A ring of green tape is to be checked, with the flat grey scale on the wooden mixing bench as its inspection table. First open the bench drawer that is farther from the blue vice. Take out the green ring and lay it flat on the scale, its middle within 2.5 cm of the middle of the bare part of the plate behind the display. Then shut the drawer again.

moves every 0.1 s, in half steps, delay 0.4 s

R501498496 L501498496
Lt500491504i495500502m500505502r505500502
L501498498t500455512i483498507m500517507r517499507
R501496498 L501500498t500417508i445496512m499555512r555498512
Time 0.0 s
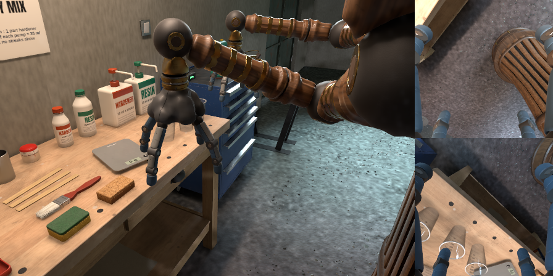C527 R527596553500600500452500412195t500390679i609500679m500609679r391500679e629534534 L480593406500600500548500588195t500610679i610500679m500390679r390500679e575562420

Lt500391488i433495509m499567509r567497509
Lt500407472i436497502m499564503r564497502
R501498496 Lt500445474i463498498m500537498r537498498
Lt500479486i494499500m500507500r506499500
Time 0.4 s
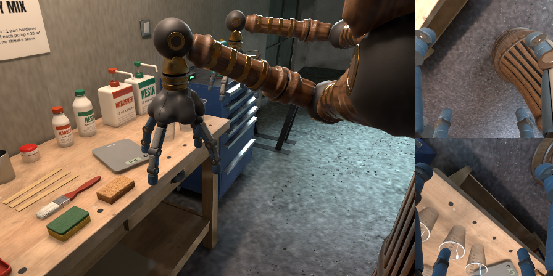C527 R527596553500600500452500412195t500390679i609500679m500609679r391500679e629534534 L480593406500600500548500588165t500584688i601499683m500399683r399500683e575562420

Lt500494495i500500499m500500499r500500499
Lt500501501i495502491m500504491r505501491
Lt500511507i492504468m501513468r508503468
Lt500517511i497505451m501503450r502503450
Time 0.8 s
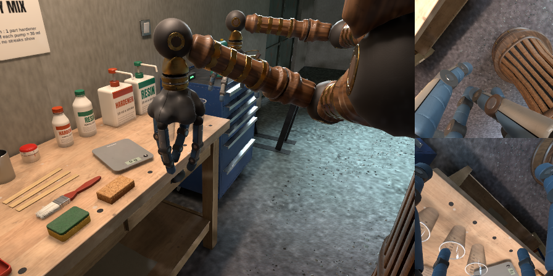C527 R527596553500600500452500412195t500390679i609500679m500609679r391500679e629534534 L480593406500600500548500588000t500478665i533495689m499467690r467496689e575562420

Lt500524515i506503457m501497455r494503457
Lt500522515i510502473m501504464r490501473
Lt500512507i505500489m500497484
Li504500496m500496494r496500496
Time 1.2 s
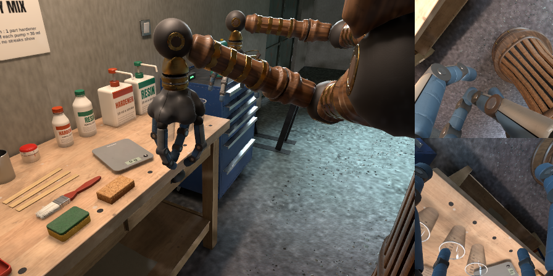C527 R527596553500600500452500412195t500390679i609500679m500609679r391500679e629534534 L480593406500600500548500588000t500477664i524498670m499468676r476498670e575562420

Li503500498r498500498
Lt500501498
hold
Lt500499497
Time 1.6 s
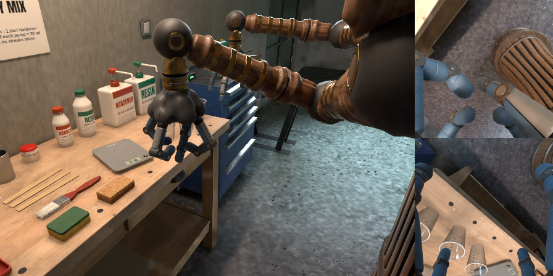C527 R527596553500600500452500412195t500390679i609500679m500609679r391500679e629534534 L480593406500600500548500588011t500499678i532500633m500468634r467500633e575562420

Lt500494494
Lt500492493
Lt500493493
Lt500493493
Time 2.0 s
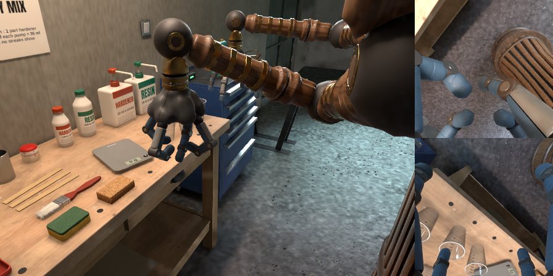C527 R527596553500600500452500412195t500390679i609500679m500609679r391500679e629534534 L480593406500600500548500588015t500500676i535500632m500466632r466500632e575562420

Lt500494492
Lt500494492
Lt500495492
Lt500496494
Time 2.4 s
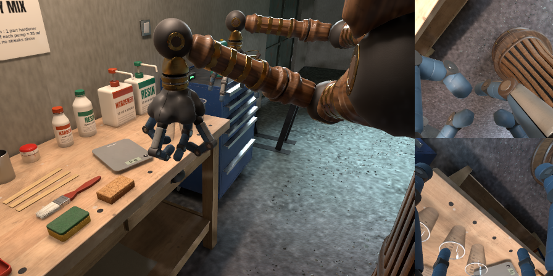C527 R527596553500600500452500412195t500390679i609500679m500609679r391500679e629534534 L480593406500600500548500588006t500492668i535500632m500466632r466500632e575562420

hold
hold
hold
L501498496
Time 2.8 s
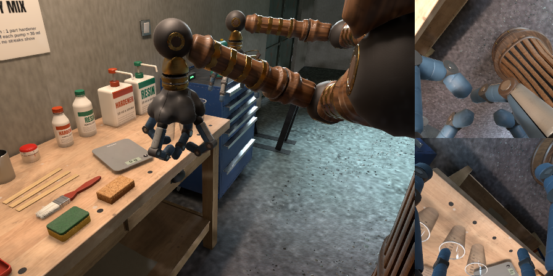C527 R527596553500600500452500412195t500390679i609500679m500609679r391500679e629534534 L480593406500600500548500588000t500484658i535500632m500466632r466500632e575562420

L502498494
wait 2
L502500501500502503500
R503494490500494500500t500506500i494500500m500494500r506500500 L506510519498508513500
R503490482500488500500t500512500i489500500m500489500r511500500 L510520540493516525500
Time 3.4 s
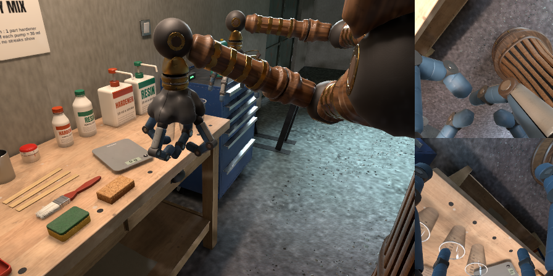C527 R527596553500600500452500412195t500390679i609500679m500609679r391500679e629534534 L480593406500600500548500588000t500482656i535500632m500466632r466500632e575562420

R506488479500486500500t500511500i489500500m500489500r511500500 L514526551491520531500
R506488479500488500500t500509500i489500500m500489500r511500500 L513526552490520533500
R504490481500488500500t500506500i489500500m500489500r511500500 L511526551490520533500
R502490481500486500500t500505500i489500500m500489500r511500500 L511528551493520532500e544572428
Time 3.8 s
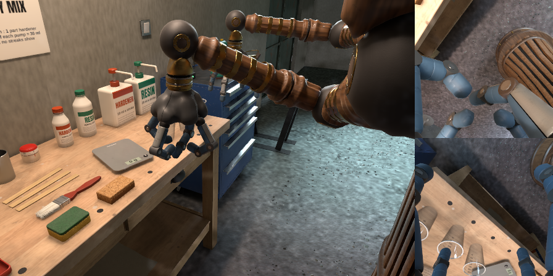C527 R527595552500600500455500411192t500394679i606500679m500606679r394500679e629534534 L481595409494600498551505586000t500482656i535500632m500466632r466500632e578564418

R502490481500486500500t500505500i489500500m500489500r511500500 L511530551493520532500
R503488480500486500500t500507500i489500500m500489500r511500500 L511528551491520531500
R503488480500486500500t500508500i489500500m500489500r511500500 L511526551491520531500
R504490481500486500500t500508500i489500500m500489500r511500500 L513528550493520532500
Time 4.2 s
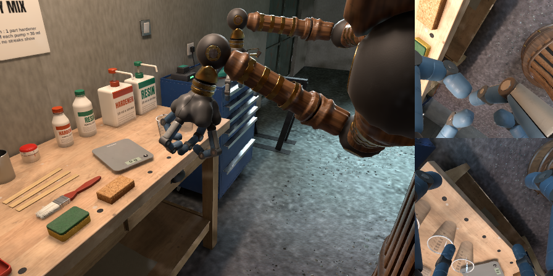C527 R528593549500600500464500407165t500406679i591500679m500591679r409500679e630534534 L482600421469595493560525576000t500482656i535500632m500466632r466500632e593578405

R503490480500488500500t500508500i489500500m500489500r511500500 L513528550493522532500
R503488480500488500500t500509500i489500500m500489500r511500500 L510528550491522531500e476568429
R503488480500486500500t500509500i488500500m500488500r512500500 L510528550491520531500e456572429
R503490480500486500500t500509500i488500500m500488500r512500500 L508530549493520532500e454564435
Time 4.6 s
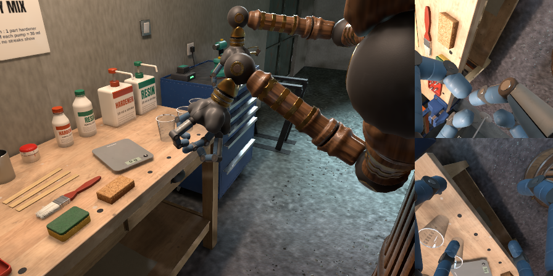C527 R528591545500600500475500403144t500415679i578500679m500578679r422500679e631533534 L484606433447584493562544564000t500482656i535500632m500466632r466500632e599592389

R504490481500486500500t500509500i489500500m500489500r511500500 L511530548493520530500e464550445
R504490481500486500500t500511500i494500500m500494500r506500500 L511530548493522530500e480532457
R504488481500486500500t500512500i496500500m500496500r504500500 L510528550491522531500
R504488481500488500500t500507500 L510528550491520531500
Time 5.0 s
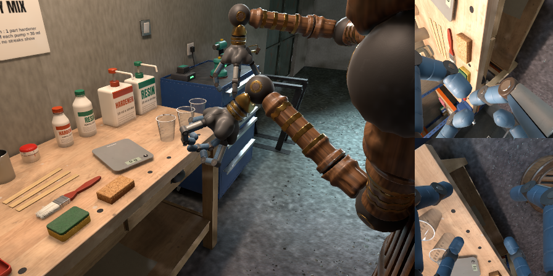C527 R529589541500600500485500401120t500425679i565500679m500565679r435500679e632532534 L485612445427568497558563551000t500482656i535500632m500466632r466500632e595607373

R503490480500488500500t500507498i487500497m500487497r513500497e500492500 L508530549491520531500
R503490480500486500500t500503500i499500500m500499500r501500500e503494500 L510530550491522531500
R503490480500486500500t500505499i496500499m500496499r504500499e500494500 L509530547491522531500
R504490481500486500500t500502501i506500501m500506501r494500501 L509528547493522532500
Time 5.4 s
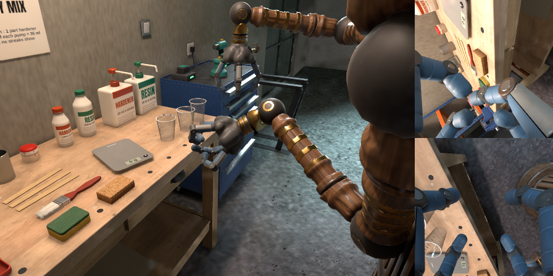C527 R530587538500600500495500400099t500439679i557500679m500557679r443500679e632531534 L487618457413550506548579538000t500482656i535500632m500466632r466500632e590615363

R504488481500486500500t500501500 L508528549493522532500
R506490479500488500500 L507528548491520531500
R503490480500488500500 L507528548491520531500
R503490480500486500500 L505528549491522531500
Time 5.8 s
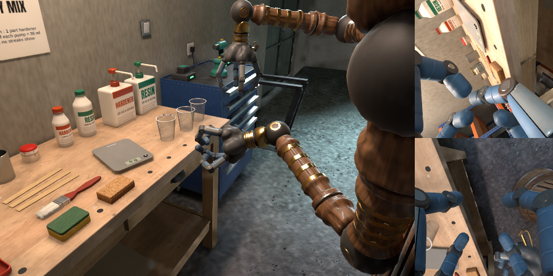C527 R530586534500600500505500400088t500444678i552500678m500552678r448500678e633529534 L489624469406529517532591526000t500482656i535500632m500466632r466500632e583620357

R503488480498486499500 L505528549491522531500
R504488481498486499500 L505526546491520531500e487500520
R503490480499486502500e504486501 L505526546491520531500e489496527
R504490481500488500500e507474500 L507524548493520530500e485492529
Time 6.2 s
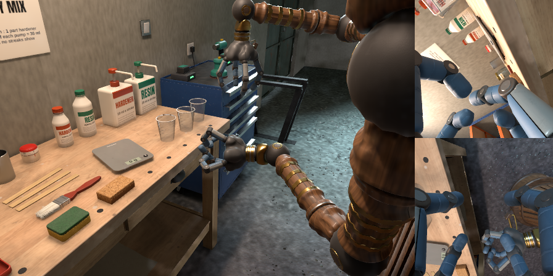C527 R531584530500600501515501401092t500444679i556500679m500556679r444500679e634529534 L490630481405507530512598516000t500482656i535500632m500466632r466500632e577622357

R504492488500492500500e503482500 L504512528496514519500e490492520
L500502507498506506500
hold
hold
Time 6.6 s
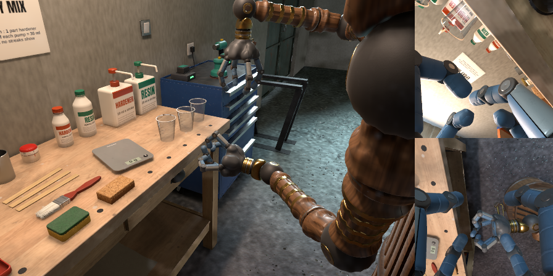C527 R532582526500600500526500403092t500444679i556500679m500556679r444500679e634527534 L492636492411488543491599509000t500482656i535500632m500466632r466500632e573622360

hold
hold
R501496496
R500494493 L500496497
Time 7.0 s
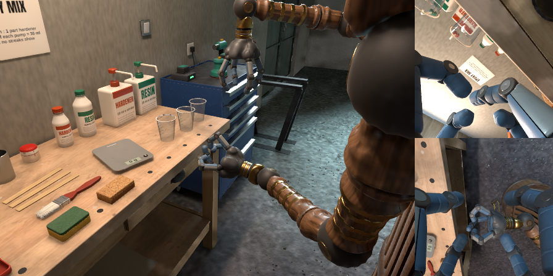C527 R532582526500600500528500404092t500444679i556500679m500556679r444500679e634524534 L492637495413484547486599508000t500482656i535500632m500466632r466500632e572621363

hold
hold
hold
R501500498 L501500496
R501508498e500512500 L501508496e499508504
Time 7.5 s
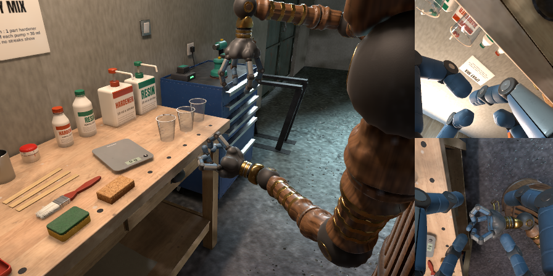C527 R532581525500600500528500404092t500444679i556500679m500556679r444500679e634524534 L492637495413484548486599508000t500482656i535500632m500466632r466500632e572621362

R501520496e500524500 L501518496e499520504
R501530496e500534500 L500528497e499532504
R501538498e500542500 L501538498e500538507
R501546498e501550498 L501548498e500540507
R501552496e501552498 L501552498e498540509
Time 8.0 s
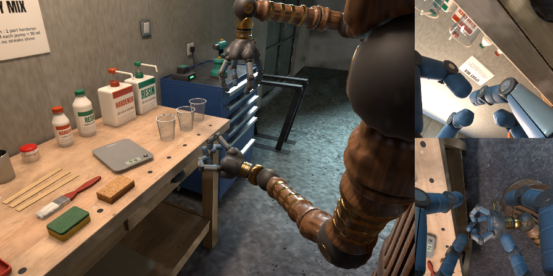C527 R532583525500600500528500404092t500444679i556500679m500556679r444500679e634525534 L492639495413484548486599508000t500482656i535500632m500466632r466500632e572622362

R501546496e500548500 L500544497e498540506
R501538496e500544500 L500538497e499540504
R501536496e500544500 L501538496e502540504
R501540496e500544500 L501540496e502540504
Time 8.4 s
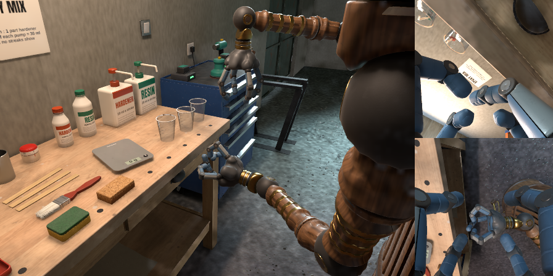C527 R532593525500600500528500404092t500444679i556500679m500556679r444500679e634534534 L492649495413484548486599507000t500482656i535500632m500466632r466500632e572630363

R501540498e500544500 L501540498e499540504
R501540498e500546500 L501540498e498540506
R501540498e500546500 L500540497e499540504
R501540496e500544500 L500540497e501540506
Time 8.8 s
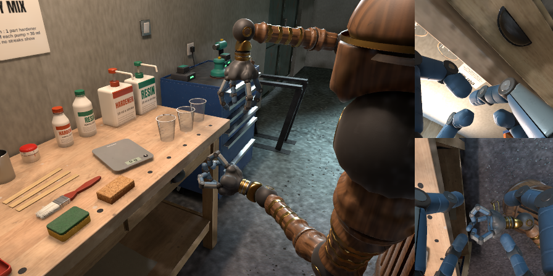C527 R532602525500600500528500404092t500444679i556500679m500556679r444500679e634543534 L492658495413484548486599508000t500482656i535500632m500466632r466500632e572639363

R501540496e500544500 L500538497e502540504
R501540496e500546500 L502540497e501540506
R501538498e500544500 L502538497e499540504
R501536498e500542500 L500538497e499540504
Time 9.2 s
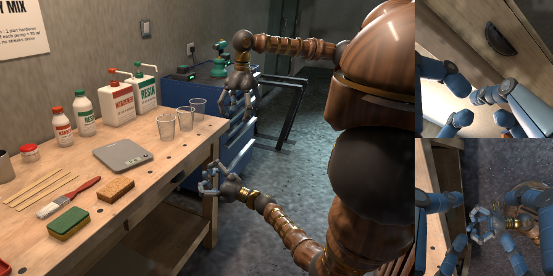C527 R532612525500600500528500404092t500444679i556500679m500556679r444500679e634553534 L492668495413484547486599508000t500482656i535500632m500466632r466500632e572648363

R500540497e500544500 L500540497e501540506
R501540496e500544500 L501540498e501540506
R501536496e500542500 L501536498e500540503
R501526498e500536500 L500526497e502540501
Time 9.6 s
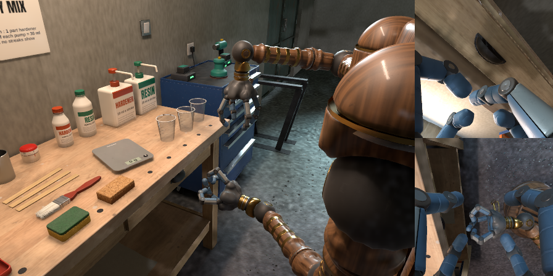C527 R532621525500600500528500404092t500444679i556500679m500556679r444500679e634562534 L492677495413484547486599508000t500482656i535500632m500466632r466500632e572658363

R501516498e500526500 L500516497e502528501
R501506498 L501506498e500510503
L502500497
hold
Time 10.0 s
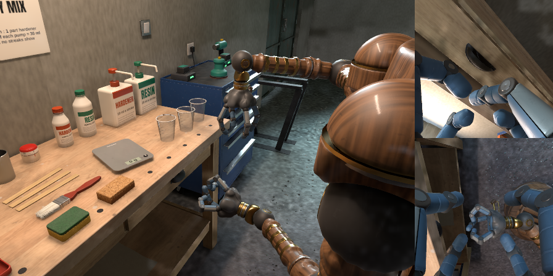C527 R532630525500600500528500404092t500444679i556500679m500556679r444500679e634571534 L492685495413484547486599508000t500482656i535500632m500466632r466500632e572667363

hold
hold
L461500521
L423500542e483468572
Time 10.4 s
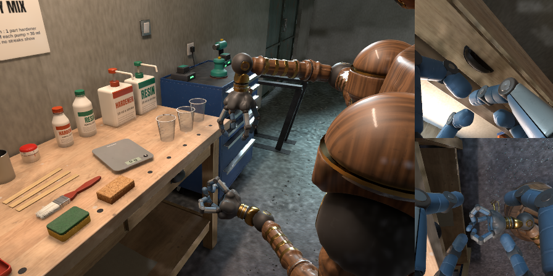C527 R532631525500600500528500404092t500444679i556500679m500556679r444500679e634574534 L492687495413484547486599508000t500482656i535500632m500466632r466500632e572671362

R500500497 L410500550e473462582
L419500547
L432498536
L448496529e470470550
L464496521e480474540
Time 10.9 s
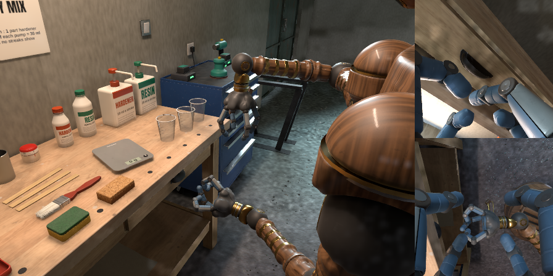C527 R532631525500600500528500404092t500444679i556500679m500556679r444500679e634574534 L484687499413484547486599508000t500482656i535500632m500466632r466500632e570668370

L474498515
L480494510
L484486505
L493478502
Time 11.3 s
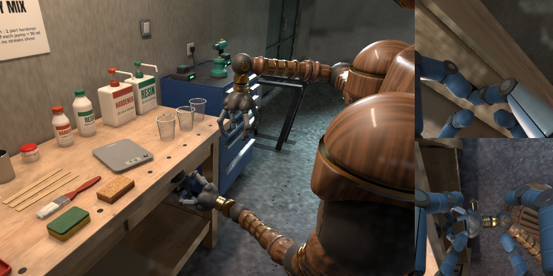C527 R532631525500600500528500404092t500444679i556500679m500556679r444500679e634574534 L469687508413484547486599508000t500482656i535500632m500466632r466500632e562661383

L494474501
L494470501
L497476498
L504484495
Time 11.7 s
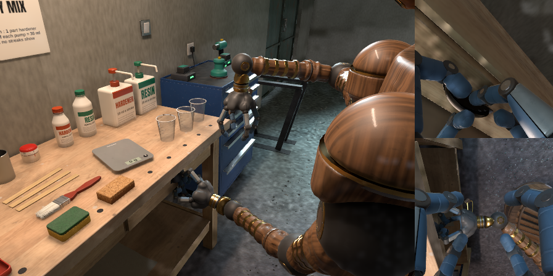C527 R532631525500600500528500404092t500444679i556500679m500556679r444500679e634574534 L465686511413484547486599508000t500482656i535500632m500467630r466500632e560659387

L508484493
L514484491
L521488489
L528492483t500495494
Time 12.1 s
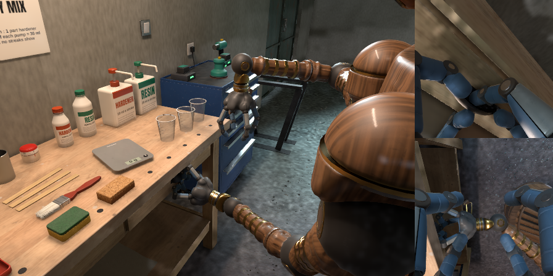C527 R532631525500600500528500404092t500444679i556500679m500556679r444500679e634574534 L464682511414483548485599508000t500482656i535500632m500467631r466500632e562659386

L539496479t500488487
L552500471t500481479
L565504464t500479476
R501496496 L574500458t500482479
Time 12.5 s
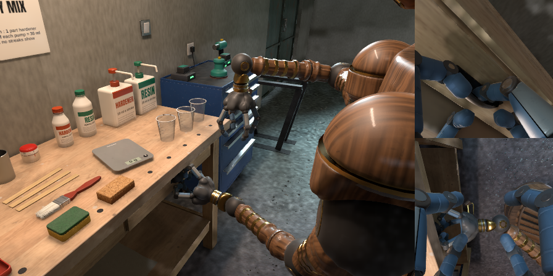C527 R532631525500600500528500404092t500444679i556500679m500556679r444500679e634574534 L466680510414483547485599508003t500488662i535500632m500466632r466500632e564660383

L576494460t500488485
L580492458
R501498498 L585492454
L590494450
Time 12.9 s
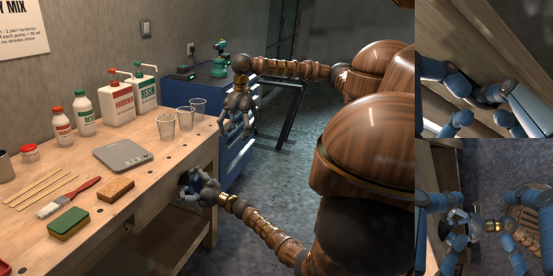C527 R532631525500600500528500404092t500444679i556500679m500556679r444500679e635574534 L475681505414485548486599507000t500482656i535500632m500466632r466500632e571664377

L590492450
R501498496 L590492450
L590494450e505518444
L590494450e489520444
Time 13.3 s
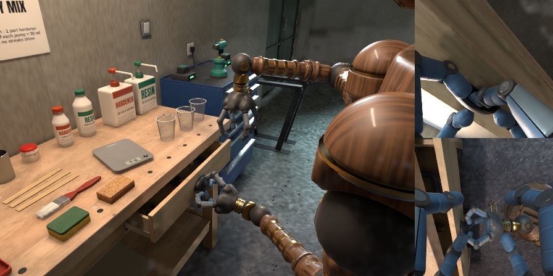C527 R532631525500600500528500404092t500444679i556500679m500556679r444500679e634574534 L491682496414485548487599507000t500480654i535500632m500465632r466500632e579669364

L590494450e482518451
L590494450e484514458
L589494449e488510463
L587494451e494508468
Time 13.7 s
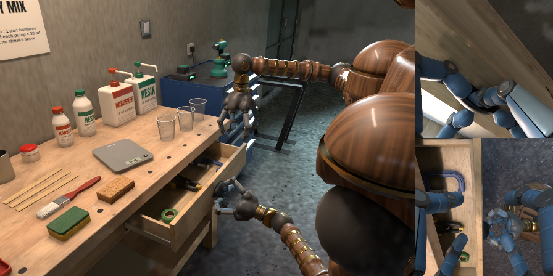C527 R532631525500600500528500404092t500444679i556500679m500556679r444500679e634574534 L510682486414485548486599507000t500480654i535500632m500465632r466500632e582673350

L583494453e499504474
L571494459
L558494466
L533494480
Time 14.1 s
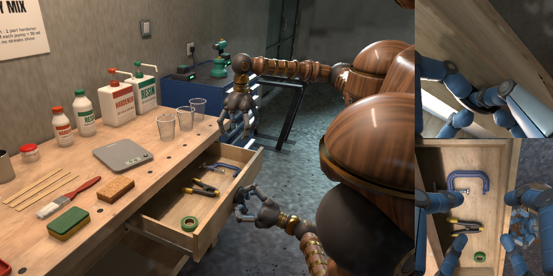C527 R532631525500600500528500404092t500444679i556500679m500556679r444500679e634574534 L528682476414485548487599507000t500480654i535500632m500465632r466500632e578677339

hold
hold
hold
R488500456
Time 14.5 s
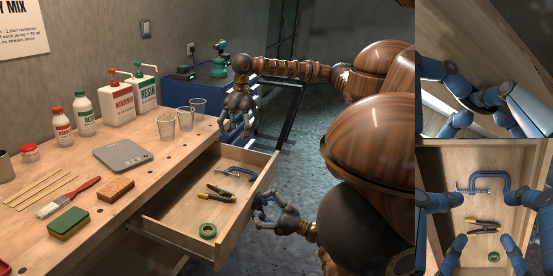C527 R532631525500600500528500404092t500444679i556500679m500556679r444500679e634574534 L544682468414484548486599507000t500480654i535500632m500465632r466500632e577678334

R474504415e461504508 L500494497
R466506396e447504510
R467506397e443506509
R469508399e438506508
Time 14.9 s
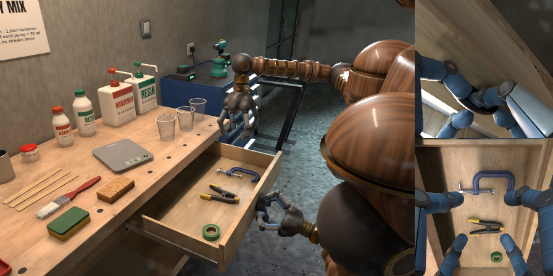C527 R532631525500600500528500404092t500444679i556500679m500556679r444500679e634574534 L545682467414484548486599508000t500479653i535500632m500465631r466500632e577678334

R470508400e432506506
R469506401e426506504
R468506400e419506501
R468506400e414506498
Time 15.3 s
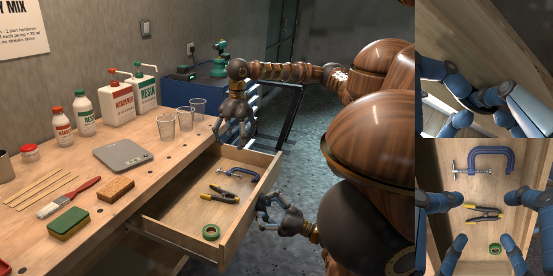C527 R525633506500600501528501404092t500444679i556500679m500556679r444500679e623575536 L545682467414484547486599508000t500479653i535500632m500465631r466500632e578677334

R470506400e410508492
R470508400e410510490
R469508399e405508483
R468508400e401506478 Le500502500
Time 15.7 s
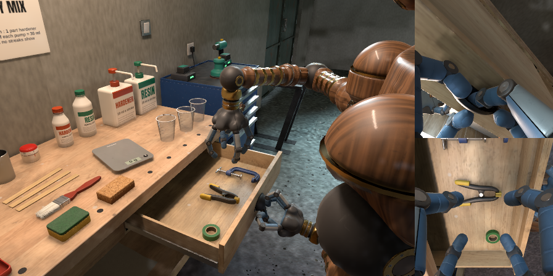C527 R518635484500600501528500404092t500444679i556500679m500556679r444500679e606575537 L545682467413484547486599508000t500479653i535500632m500465631r466500632e578678334

R469510401e404504475
R471518403e406512469
R472528408
R476552422500502500500
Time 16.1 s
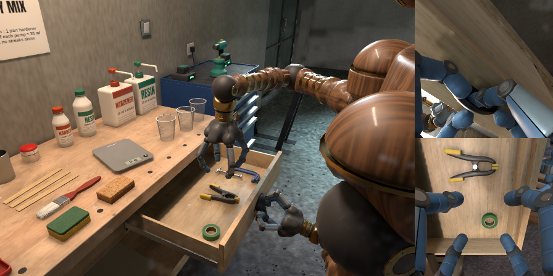C527 R511637463500600501528500404092t500444679i556500679m500556679r444500679e584576534 L545682467413484547486599508000t500479653i535500632m500465631r466500632e578677334

R483572440
R489586464499500502500
R496592485
R502584497e514546498
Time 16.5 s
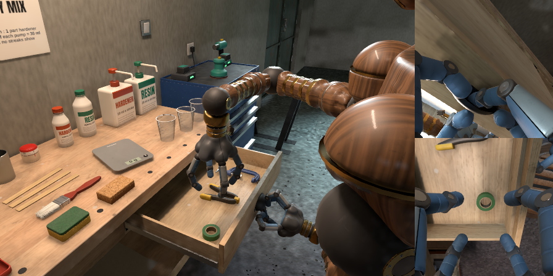C527 R504641442500600500528500404092t500444679i556500679m500556679r444500679e562577527 L545682467413484547486599508000t500479653i535500632m500465631r466500632e578678334

R503568500
R501538498
hold
R501498498
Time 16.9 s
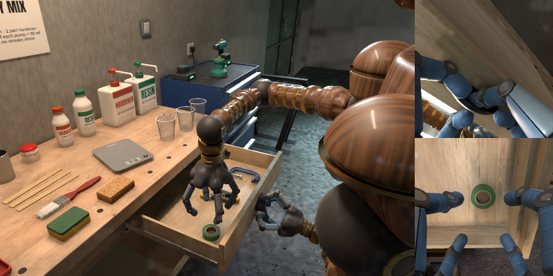C527 R501660434501600500527500404092t500444679i556500679m500556679r444500679e555589522 L545682467413484547486599508000t500479653i535500632m500465631r466500632e578678334

hold
R501502498
R500524497
R499546494
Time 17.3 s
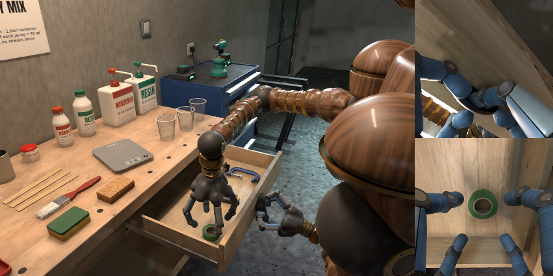C527 R502669434500600500528500404092t500444679i556500679m500556679r444500679e556594521 L545682467413484547486599508000t500479653i535500632m500465631r466500632e578677334

R499554494
R500550497
R501538498
R502526497
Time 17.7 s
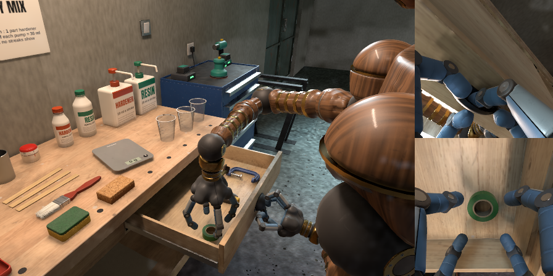C527 R502673434500600500528500404092t500444679i556500679m500556679r444500679e556595521 L545682467413484547486599508000t500479653i535500632m500465631r466500632e578677334

R502512497
R501508498
hold
hold
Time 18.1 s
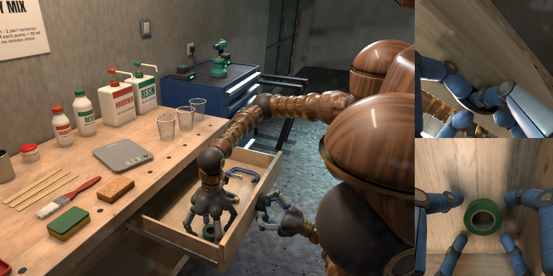C527 R501683434500600500528500404092t500444679i556500679m500556679r444500679e557601520 L545682467413484547486599508000t500479653i535500632m500465631r466500632e578677334

Rt500505500i495500500m500495500r505500500
Rt500511500i489500500m500489500r510500500
Rt500512500m500488500r511500500
Rt500512500i489500500m500488500r511500500
Rt500512500i489500500m500488500r511500500
Rt500512500i489500500m500489500r511500500
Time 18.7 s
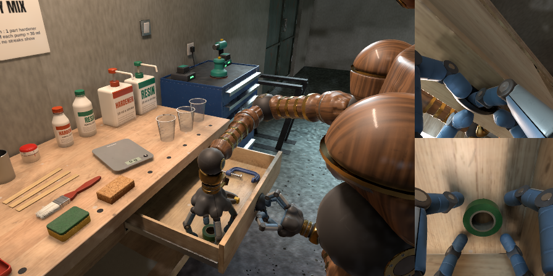C527 R501683434500600500528500404088t500447679i555500679m500554679r445500678e557602520 L545682467413484547486599508000t500479653i535500632m500465631r466500632e578677334

Rt500511500i489500500m500489500r511500500
Rt500501500i493500500m499500500r502500500
Rt500504497i494500497m500494497r504500497
Rt500509495i488500494m500487494r511500494
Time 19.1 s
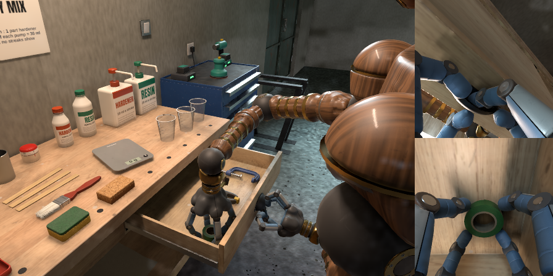C527 R501683434500600500528500404061t500460679i542500679m500541679r459500678e557602520 L545682467413484547486599508000t500479653i535500632m500465631r466500632e578677334

Rt500512495i484500493m501482493r516500493
Rm501484494
Rr514501495
hold
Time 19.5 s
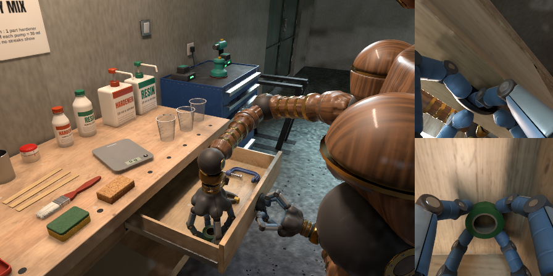C527 R501683434500600501528500404056t500463679i539500679m500539678r463499678e557602520 L545682467413484547486599508000t500479653i535500632m500465631r466500632e578677334

hold
R501486496
R501464496
R501440498e497462510
R501422498e494454511
R501408498e494454508
R501402496e492450507
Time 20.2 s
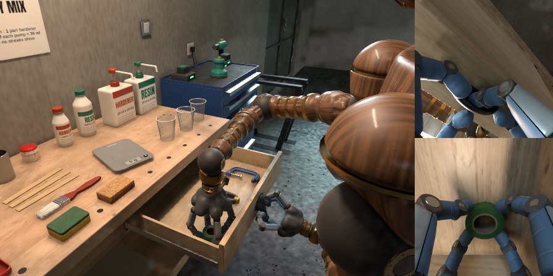C527 R501683434500600500527500404054t500464678i538500678m500538678r464500678e557602520 L545682467413484547486599508000t500479653i535500632m500465631r466500632e578678334

R501398496e489444504
R500396497e492442507
R498396499
R494396501
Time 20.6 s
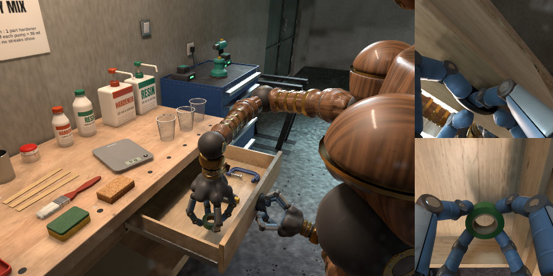C527 R501667434500600500527500404054t500464678i538500678m500538678r464500678e556593522 L545682467413484547485599508000t500479653i535500632m500465631r466500632e578678334

R483400510
R469408521e499446502
R452424534e502454501 Le501498498
R436440544502500501500e502466501
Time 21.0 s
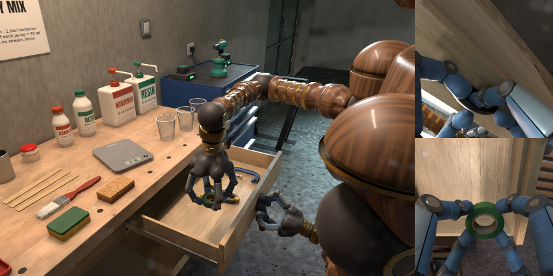C527 R501645434500600500528500404054t500464678i538500678m500538678r464500678e554580523 L545682467413484547485599508000t500479653i535500632m500465631r466500632e578678334

R427462553e500484500
R422480556e495492496
R420492560e492498497 Le498500499
R420496560e489500494
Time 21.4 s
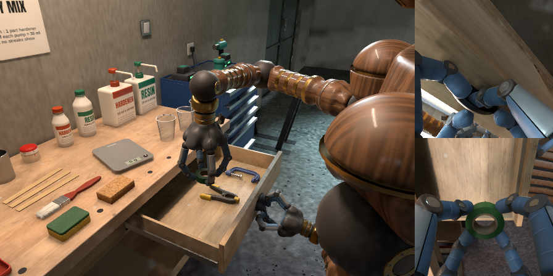C527 R495625439500600500528500404054t500464678i538500678m500538678r464500678e553569523 L545682467414484547485599508000t500479653i535500632m500465631r466500632e578677334

R420498560502500504500e486500492
R420500560e483500490
R418500558m500484494r514499495e480496487
R418498558
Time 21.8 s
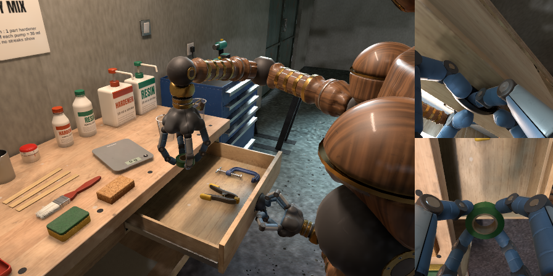C527 R478620452500600500528500404054t500464678i538500678m500538678r464500678e552566522 L545682467413484547486599507000t500479653i535500632m500465631r466500632e578678334

R420498560
R420500560
R420500560504500505500e461494473
R418498558e459490469
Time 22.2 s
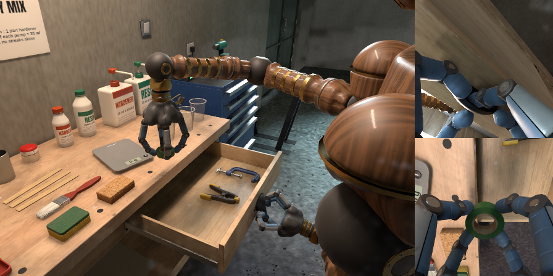C527 R460620466499600500528500404054t500464678i538500678m500538678r464500678e547565519 L545682467413484547486599508000t500479653i535500632m500465631r466500632e578678334

R420498560e455492463 Le500504500
R421500558e451496455
R427498553e451496453
R439496544e457494455
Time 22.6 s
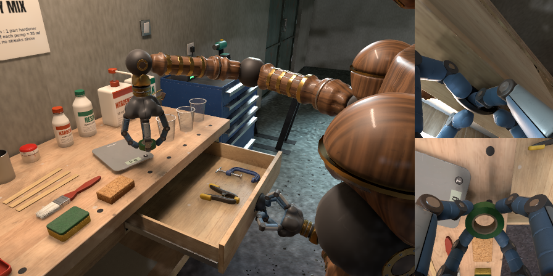C527 R442620479499600500528500404054t500464678i538500678m500538678r464499678e540565514 L545682467413484547486599508000t500479653i535500632m500465631r466500632e578677334

R465498526
hold
R500498497
R501498496502500504500
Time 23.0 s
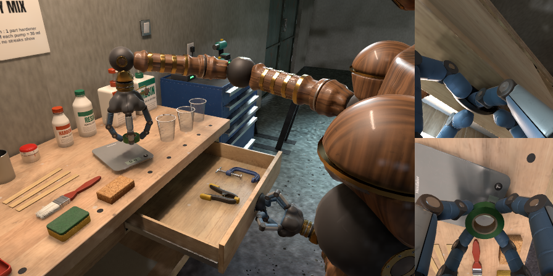C527 R425620492498600500528500404054t500464678i538500678m500538678r464499678e529563504 L545682467413484547486599508000t500479653i535500632m500465631r466500632e578678334

R501498496
hold
R497500498
R479508514
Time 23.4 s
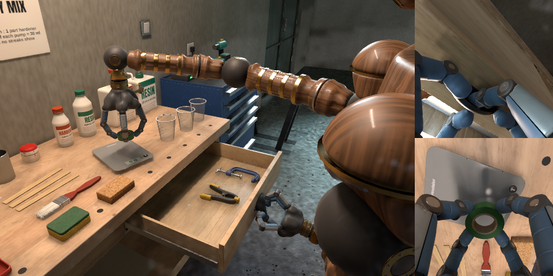C527 R421620496498600501528502404054t500464678i538500678m500538678r464499678e526562501 L545682467413484547485599508000t500479653i535500632m500465631r466500632e578678334

R461520528501500498500
R457534530
R465544523
R481550516
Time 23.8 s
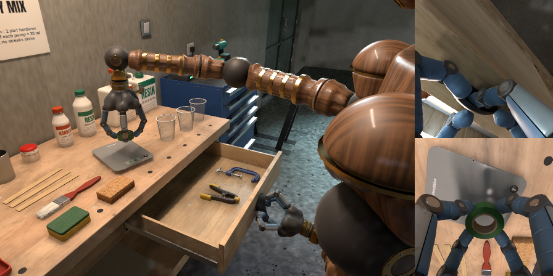C527 R420620496496600501528502404054t500464678i538500678m500538678r464499678e526563501 L545682467413484547485599508000t500479653i535500632m500465631r466500632e578678334

R494552505i484499494m501484494r514500494
R500544500
R502534497
R502522497
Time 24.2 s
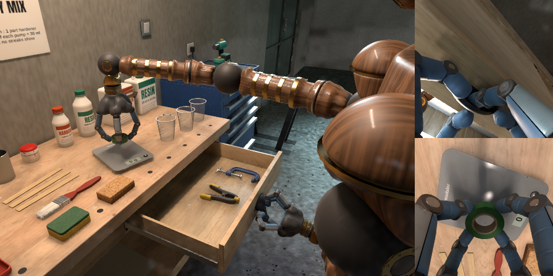C527 R412627503498600501528501404054t500464678i538500678m500538678r464499678e517565491 L545682467414484547486599508000t500479653i535500632m500465631r466500632e578678334

R501514496e491504488 Le499500502
R502506497e491498488
R501504496 Le500498500
Re493504492
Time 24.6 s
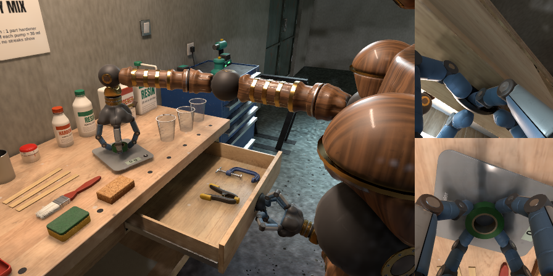C527 R411637504497600501528502404054t500464678i538500678m500538678r464499678e516571490 L545682467413484547485599508000t500479653i535500632m500465631r466500632e578678334

hold
hold
R502504497500500500500t500509497i489500496m501488496r511500496
Rt500503499i496500499m500496499r504500499
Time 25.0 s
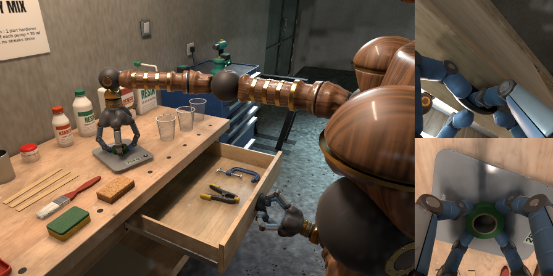C527 R410639504497600501528502404054t500464679i538500678m500538678r464499678e516571489 L545682467414483547485599508000t500480654i535500632m500465631r466500632e578676335

Rt500499500i501500500m500501500r499500500
Rt500499500r499500500
Rt500498499i502500500m500502500r499500499
Rt500498499i503500500m500503500r498500499
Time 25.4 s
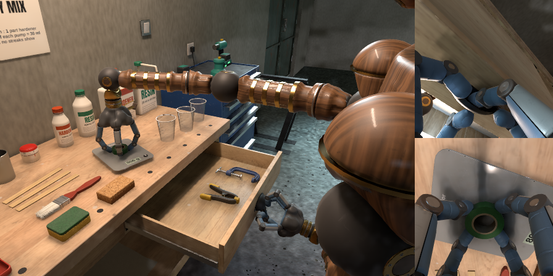C527 R411639504498600501528502404054t500463679i538499678m500538678r464499678e515571489 L545682467413484547486599508000t500479653i535500632m500465631r466500632e578677334

Rt500493500i507500501m500507501r494500500
Rt500486500i516500501m500516501r487501500
Rt500479500i525501502m501525502r483501501
Rt500481500i526501502m501526502
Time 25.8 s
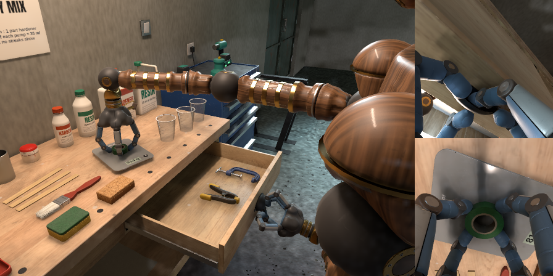C527 R410639504498600501528502404057t500462679i539499677m500538677r462499678e515571489 L545682467413484547486599508000t500479653i535500632m500465631r466500632e578677334

Rt500494500i522501501m501523501
Rt500502500i517500501m500517501
Rr499500500
Ri507500501m500507501
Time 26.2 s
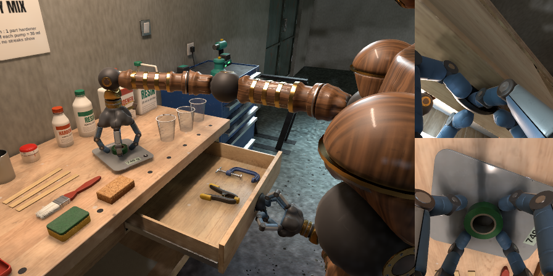C527 R410639504498600501528502404081t500448678i548500677m500548677r451500678e515571489 L545682467413484547486599508000t500479653i535500632m500465631r466500632e578677334

Ri504500502m500504502
Ri502500502m499501502
Ri500500502m499500502
Ri499500502m499498502
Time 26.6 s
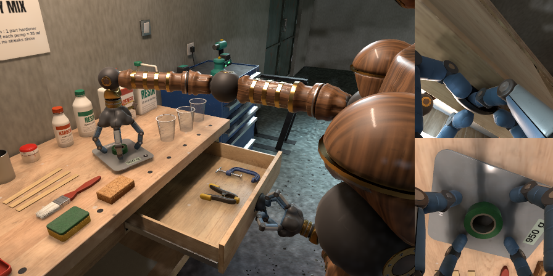C527 R411639504498600501528501404105t500442678i566500678m500566678r443500679e515571488 L545682467413484547486599508000t500479653i535500632m500465631r466500632e578677334

Ri498500501m500497501
Ri496500501m500496501
Ri495501501m500495501
Ri494501501m500494501
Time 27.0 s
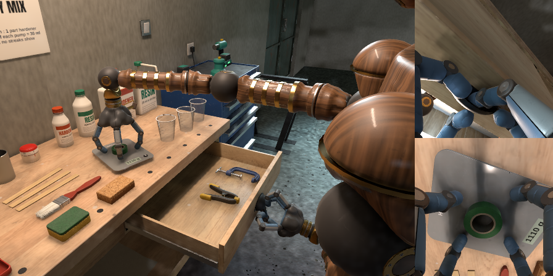C527 R411639504499600501528501404104t500443678i566500679m500566679r443500679e515571488 L545682467413484547486599508000t500479653i535500632m500465631r466500632e578677334

Ri493501500m501493500
Ri492502500m501492500
Ri492502499m501491499
Ri492502499m501492499
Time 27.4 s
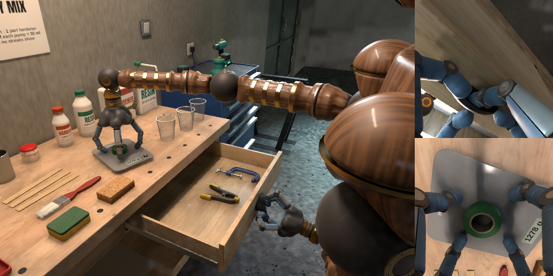C527 R411639504499600501528501404103t500443678i565499680m499565680r443500679e515571488 L545682467413484547486599508000t500479653i535500632m500465631r466500632e578677334

Rm501492499
hold
R498504499i496500500 L498494499
R500492497 L486494505
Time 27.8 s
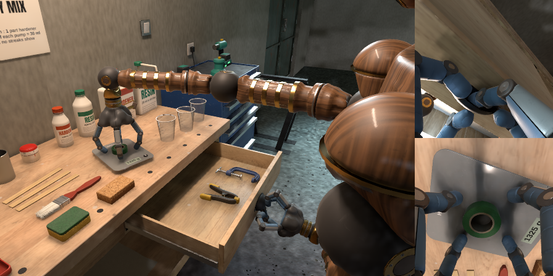C527 R411639504499600500528501404099t500443678i561500680m500561680r443500679e515571487 L545682467413484547486599508000t500479653i535500632m500465631r466500632e578677334

R500478497 L470494513
R501458498i500499500m500501500 L452494524
R502444497i502499500 L439494531
R508430496m499503500e498462499 L425496539
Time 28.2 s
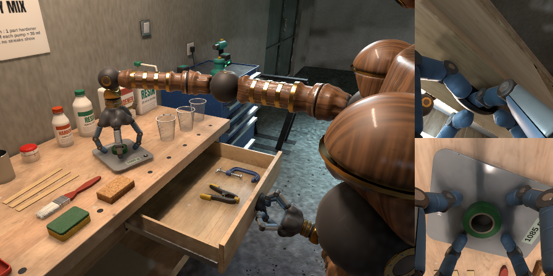C527 R411639504499600501528501404094t500443678i557501679m500556679r443500679e515571488 L545682467413484547486599508000t500479653i535500632m500465631r466500632e578677334

R512422497e500456500 L413496545
R517416500e506458505 L408496548
R526418499e516462515 L408496548
R534420501e519464522 L408498548
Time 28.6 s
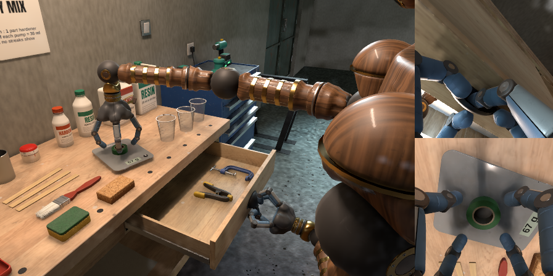C527 R411631504498600501528502404093t500443678i555500679m501555679r443500679e516568489 L537682471414483547485599508000t500479653i535500632m500464631r466500632e578677337

R539422505e525466524 L408498548
R542426504e526468525 L410498550
R542432504e527472523 L410498550
R536440505e521474516 L410500550
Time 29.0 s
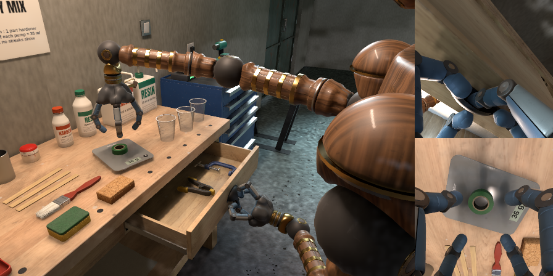C527 R414614504497600502528502404094t500443678i556500679m500557679r443500679e519558493 L518682481413483547485599508000t500479653i535500632m500464630r466500632e579675346

R529452502e516480509 L411500548
R517474498 L411500548
L411502548
L415502546
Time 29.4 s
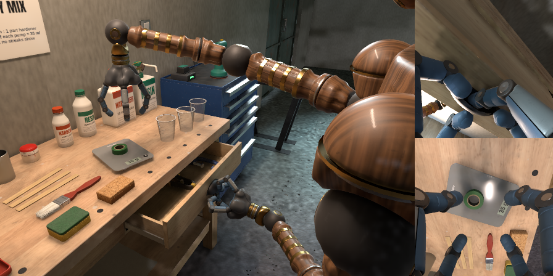C527 R423599506497600502528503404094t500443678i557500679m500557679r443500679e527551500 L499682492413483547485598508000t500479652i535500632m500464630r466500632e577671359

L423502542e464464568
L437502533
L452502527
L466502519
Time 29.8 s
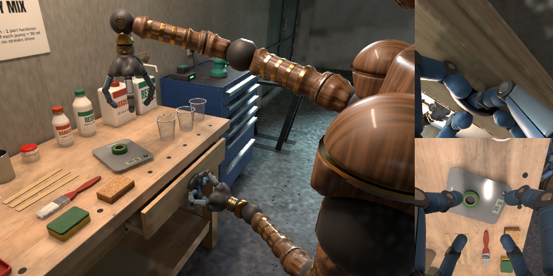C527 R427592507497600502528502404094t500443678i557500679m500557679r443500679e529548502 L479682503413483547485598508000t500478652i535500632m500463630r466500632e569666373

L479502511
L486508505t500494491
R501498498 L489516504t500494491
L493528502
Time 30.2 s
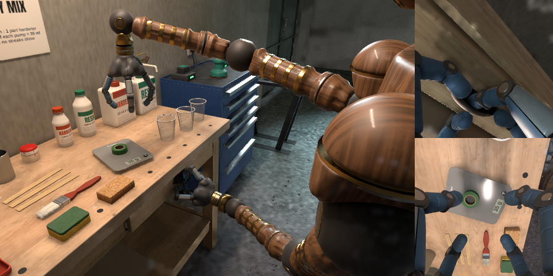C527 R426592507498600501528502404094t500443678i557500679m500557679r443500679e529548502 L465683511413483547485599508000t500478652i535500632m500463631r466500632e561660385

L496538499e494486521
L498544496e497484520
L502544494e495486516
L510530487e503498502
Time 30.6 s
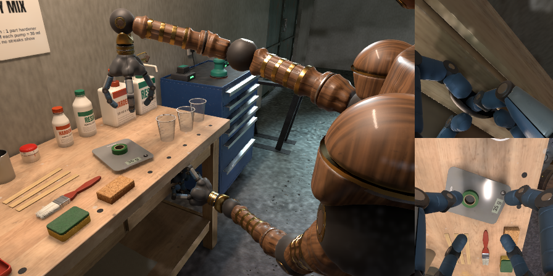C527 R427592506497600502528502404094t500443678i557500679m500557679r443500679e529548502 L463683512414481548484598509000t500475648i535500632m499460629r466500632e558658387

L523520480e518510483
L542508471e537518468
R504494495 L564500466
L573498460
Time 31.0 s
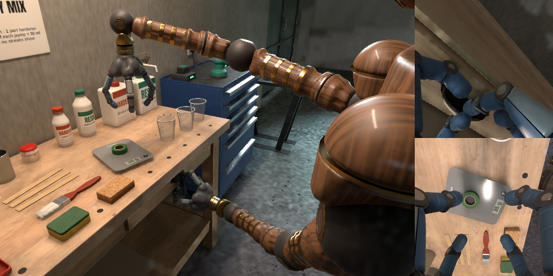C527 R427593507498600501528502404094t500443678i557500679m500557679r443500679e529548502 L465690512414482548484598509000t500472644i535500632m500460631r466500632e557656390

L575498457
L577498455
L577500455
L569500459
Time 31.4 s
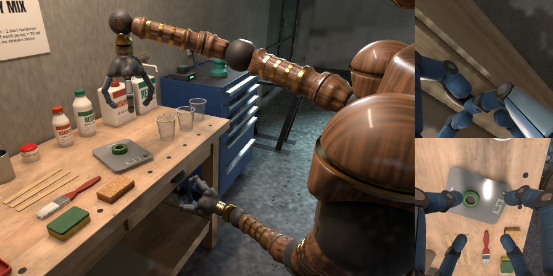C527 R426592507498600501528502404094t500443678i557500679m500557679r443500679e529548502 L472694507414484548486599508000t500473645i535500632m500462632r466500632e565661383

R502498497 L558498466
L534498478
hold
hold
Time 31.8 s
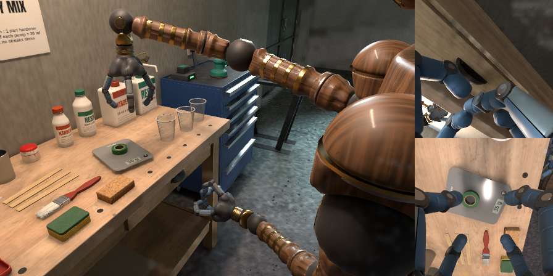C527 R426592507498600501528502404094t500443678i557500679m500557679r443500679e529548502 L489694498414485548487599507000t500473645i535500632m500462632r466500632e576666370

hold
hold
hold
hold
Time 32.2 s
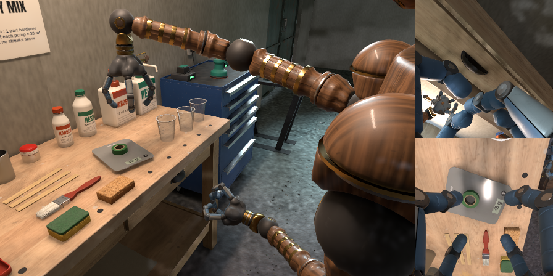C527 R427592507498600501528502404094t500443678i557500679m500557679r443500679e529548502 L497694493414484548486599507000t500473645i535500632m500462632r466500632e580668364

R504496495 L503498500
hold
hold
hold
Lt500497496i500500501m500503501r500500501
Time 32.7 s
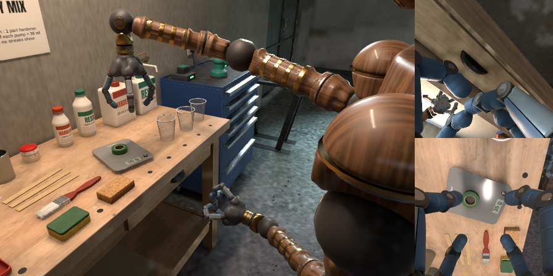C527 R426592507498600501528502404094t500443678i557500679m500557679r443500679e529548502 L497694493413484547486599508000t500473645i535500632m500462632r466500632e580668364

Lt500512512i504500513m500499513r496500513
Lt500549535i524500537m500479537r476500537
Lt500603539i555500545m500447545r445500545
Lt500610522i567500532m500432531r433500532
Lt500579502i548500512r452500512
Lt500540493
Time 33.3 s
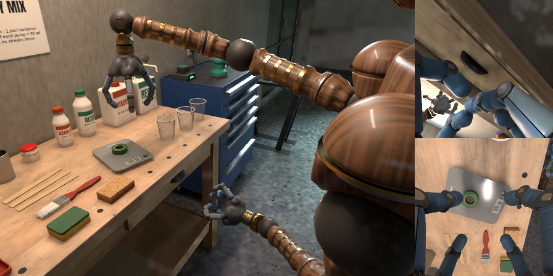C527 R427592506498600501528502404094t500443678i557500679m500557679r443500679e529548502 L497694493413484547486599508000t500476648i535500635m500463635r465500635e580668365

Lt500520494i510500498m500492499r489500498
Lt500512496r493500499
hold
hold
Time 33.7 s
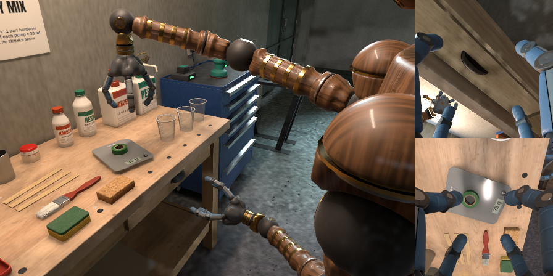C527 R427592506498600501528502404094t500443678i557500679m500557679r443500679e529548502 L497694494413484547486599508172t500590685i600500680m500399680r401500680e580668365

Lt500500499
Lt500499500
hold
hold
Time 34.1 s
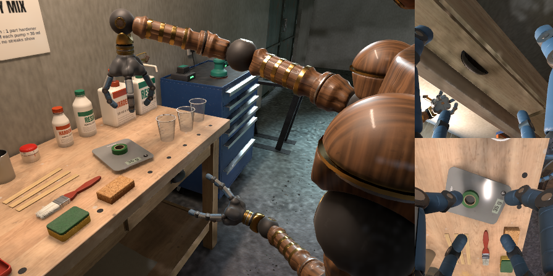C527 R427592506498600501528502404094t500443678i557500679m500557679r443500679e529548502 L497694493413484547486599508195t500610679i609500679m500391679r390500679e580668365

hold
hold
hold
hold
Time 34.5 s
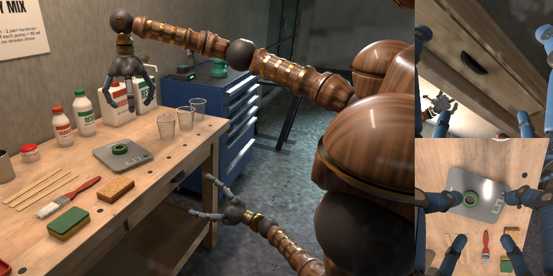C527 R427592506498600501528502404094t500443678i557500679m500557679r443500679e529548502 L497694493413484547486599508195t500610679i610500679m500391679r390500679e580668365

hold
hold
hold
hold
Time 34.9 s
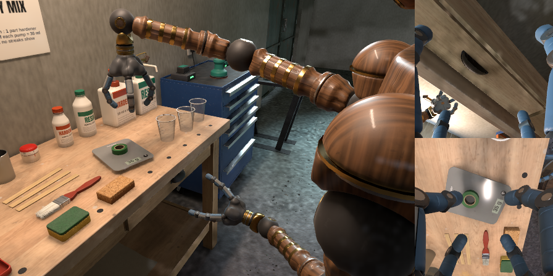C527 R427592506498600501528502404094t500443678i557500679m500557679r443500679e529548502 L497694493413484547486599508195t500610679i610500679m500391679r390500679e580668365

done
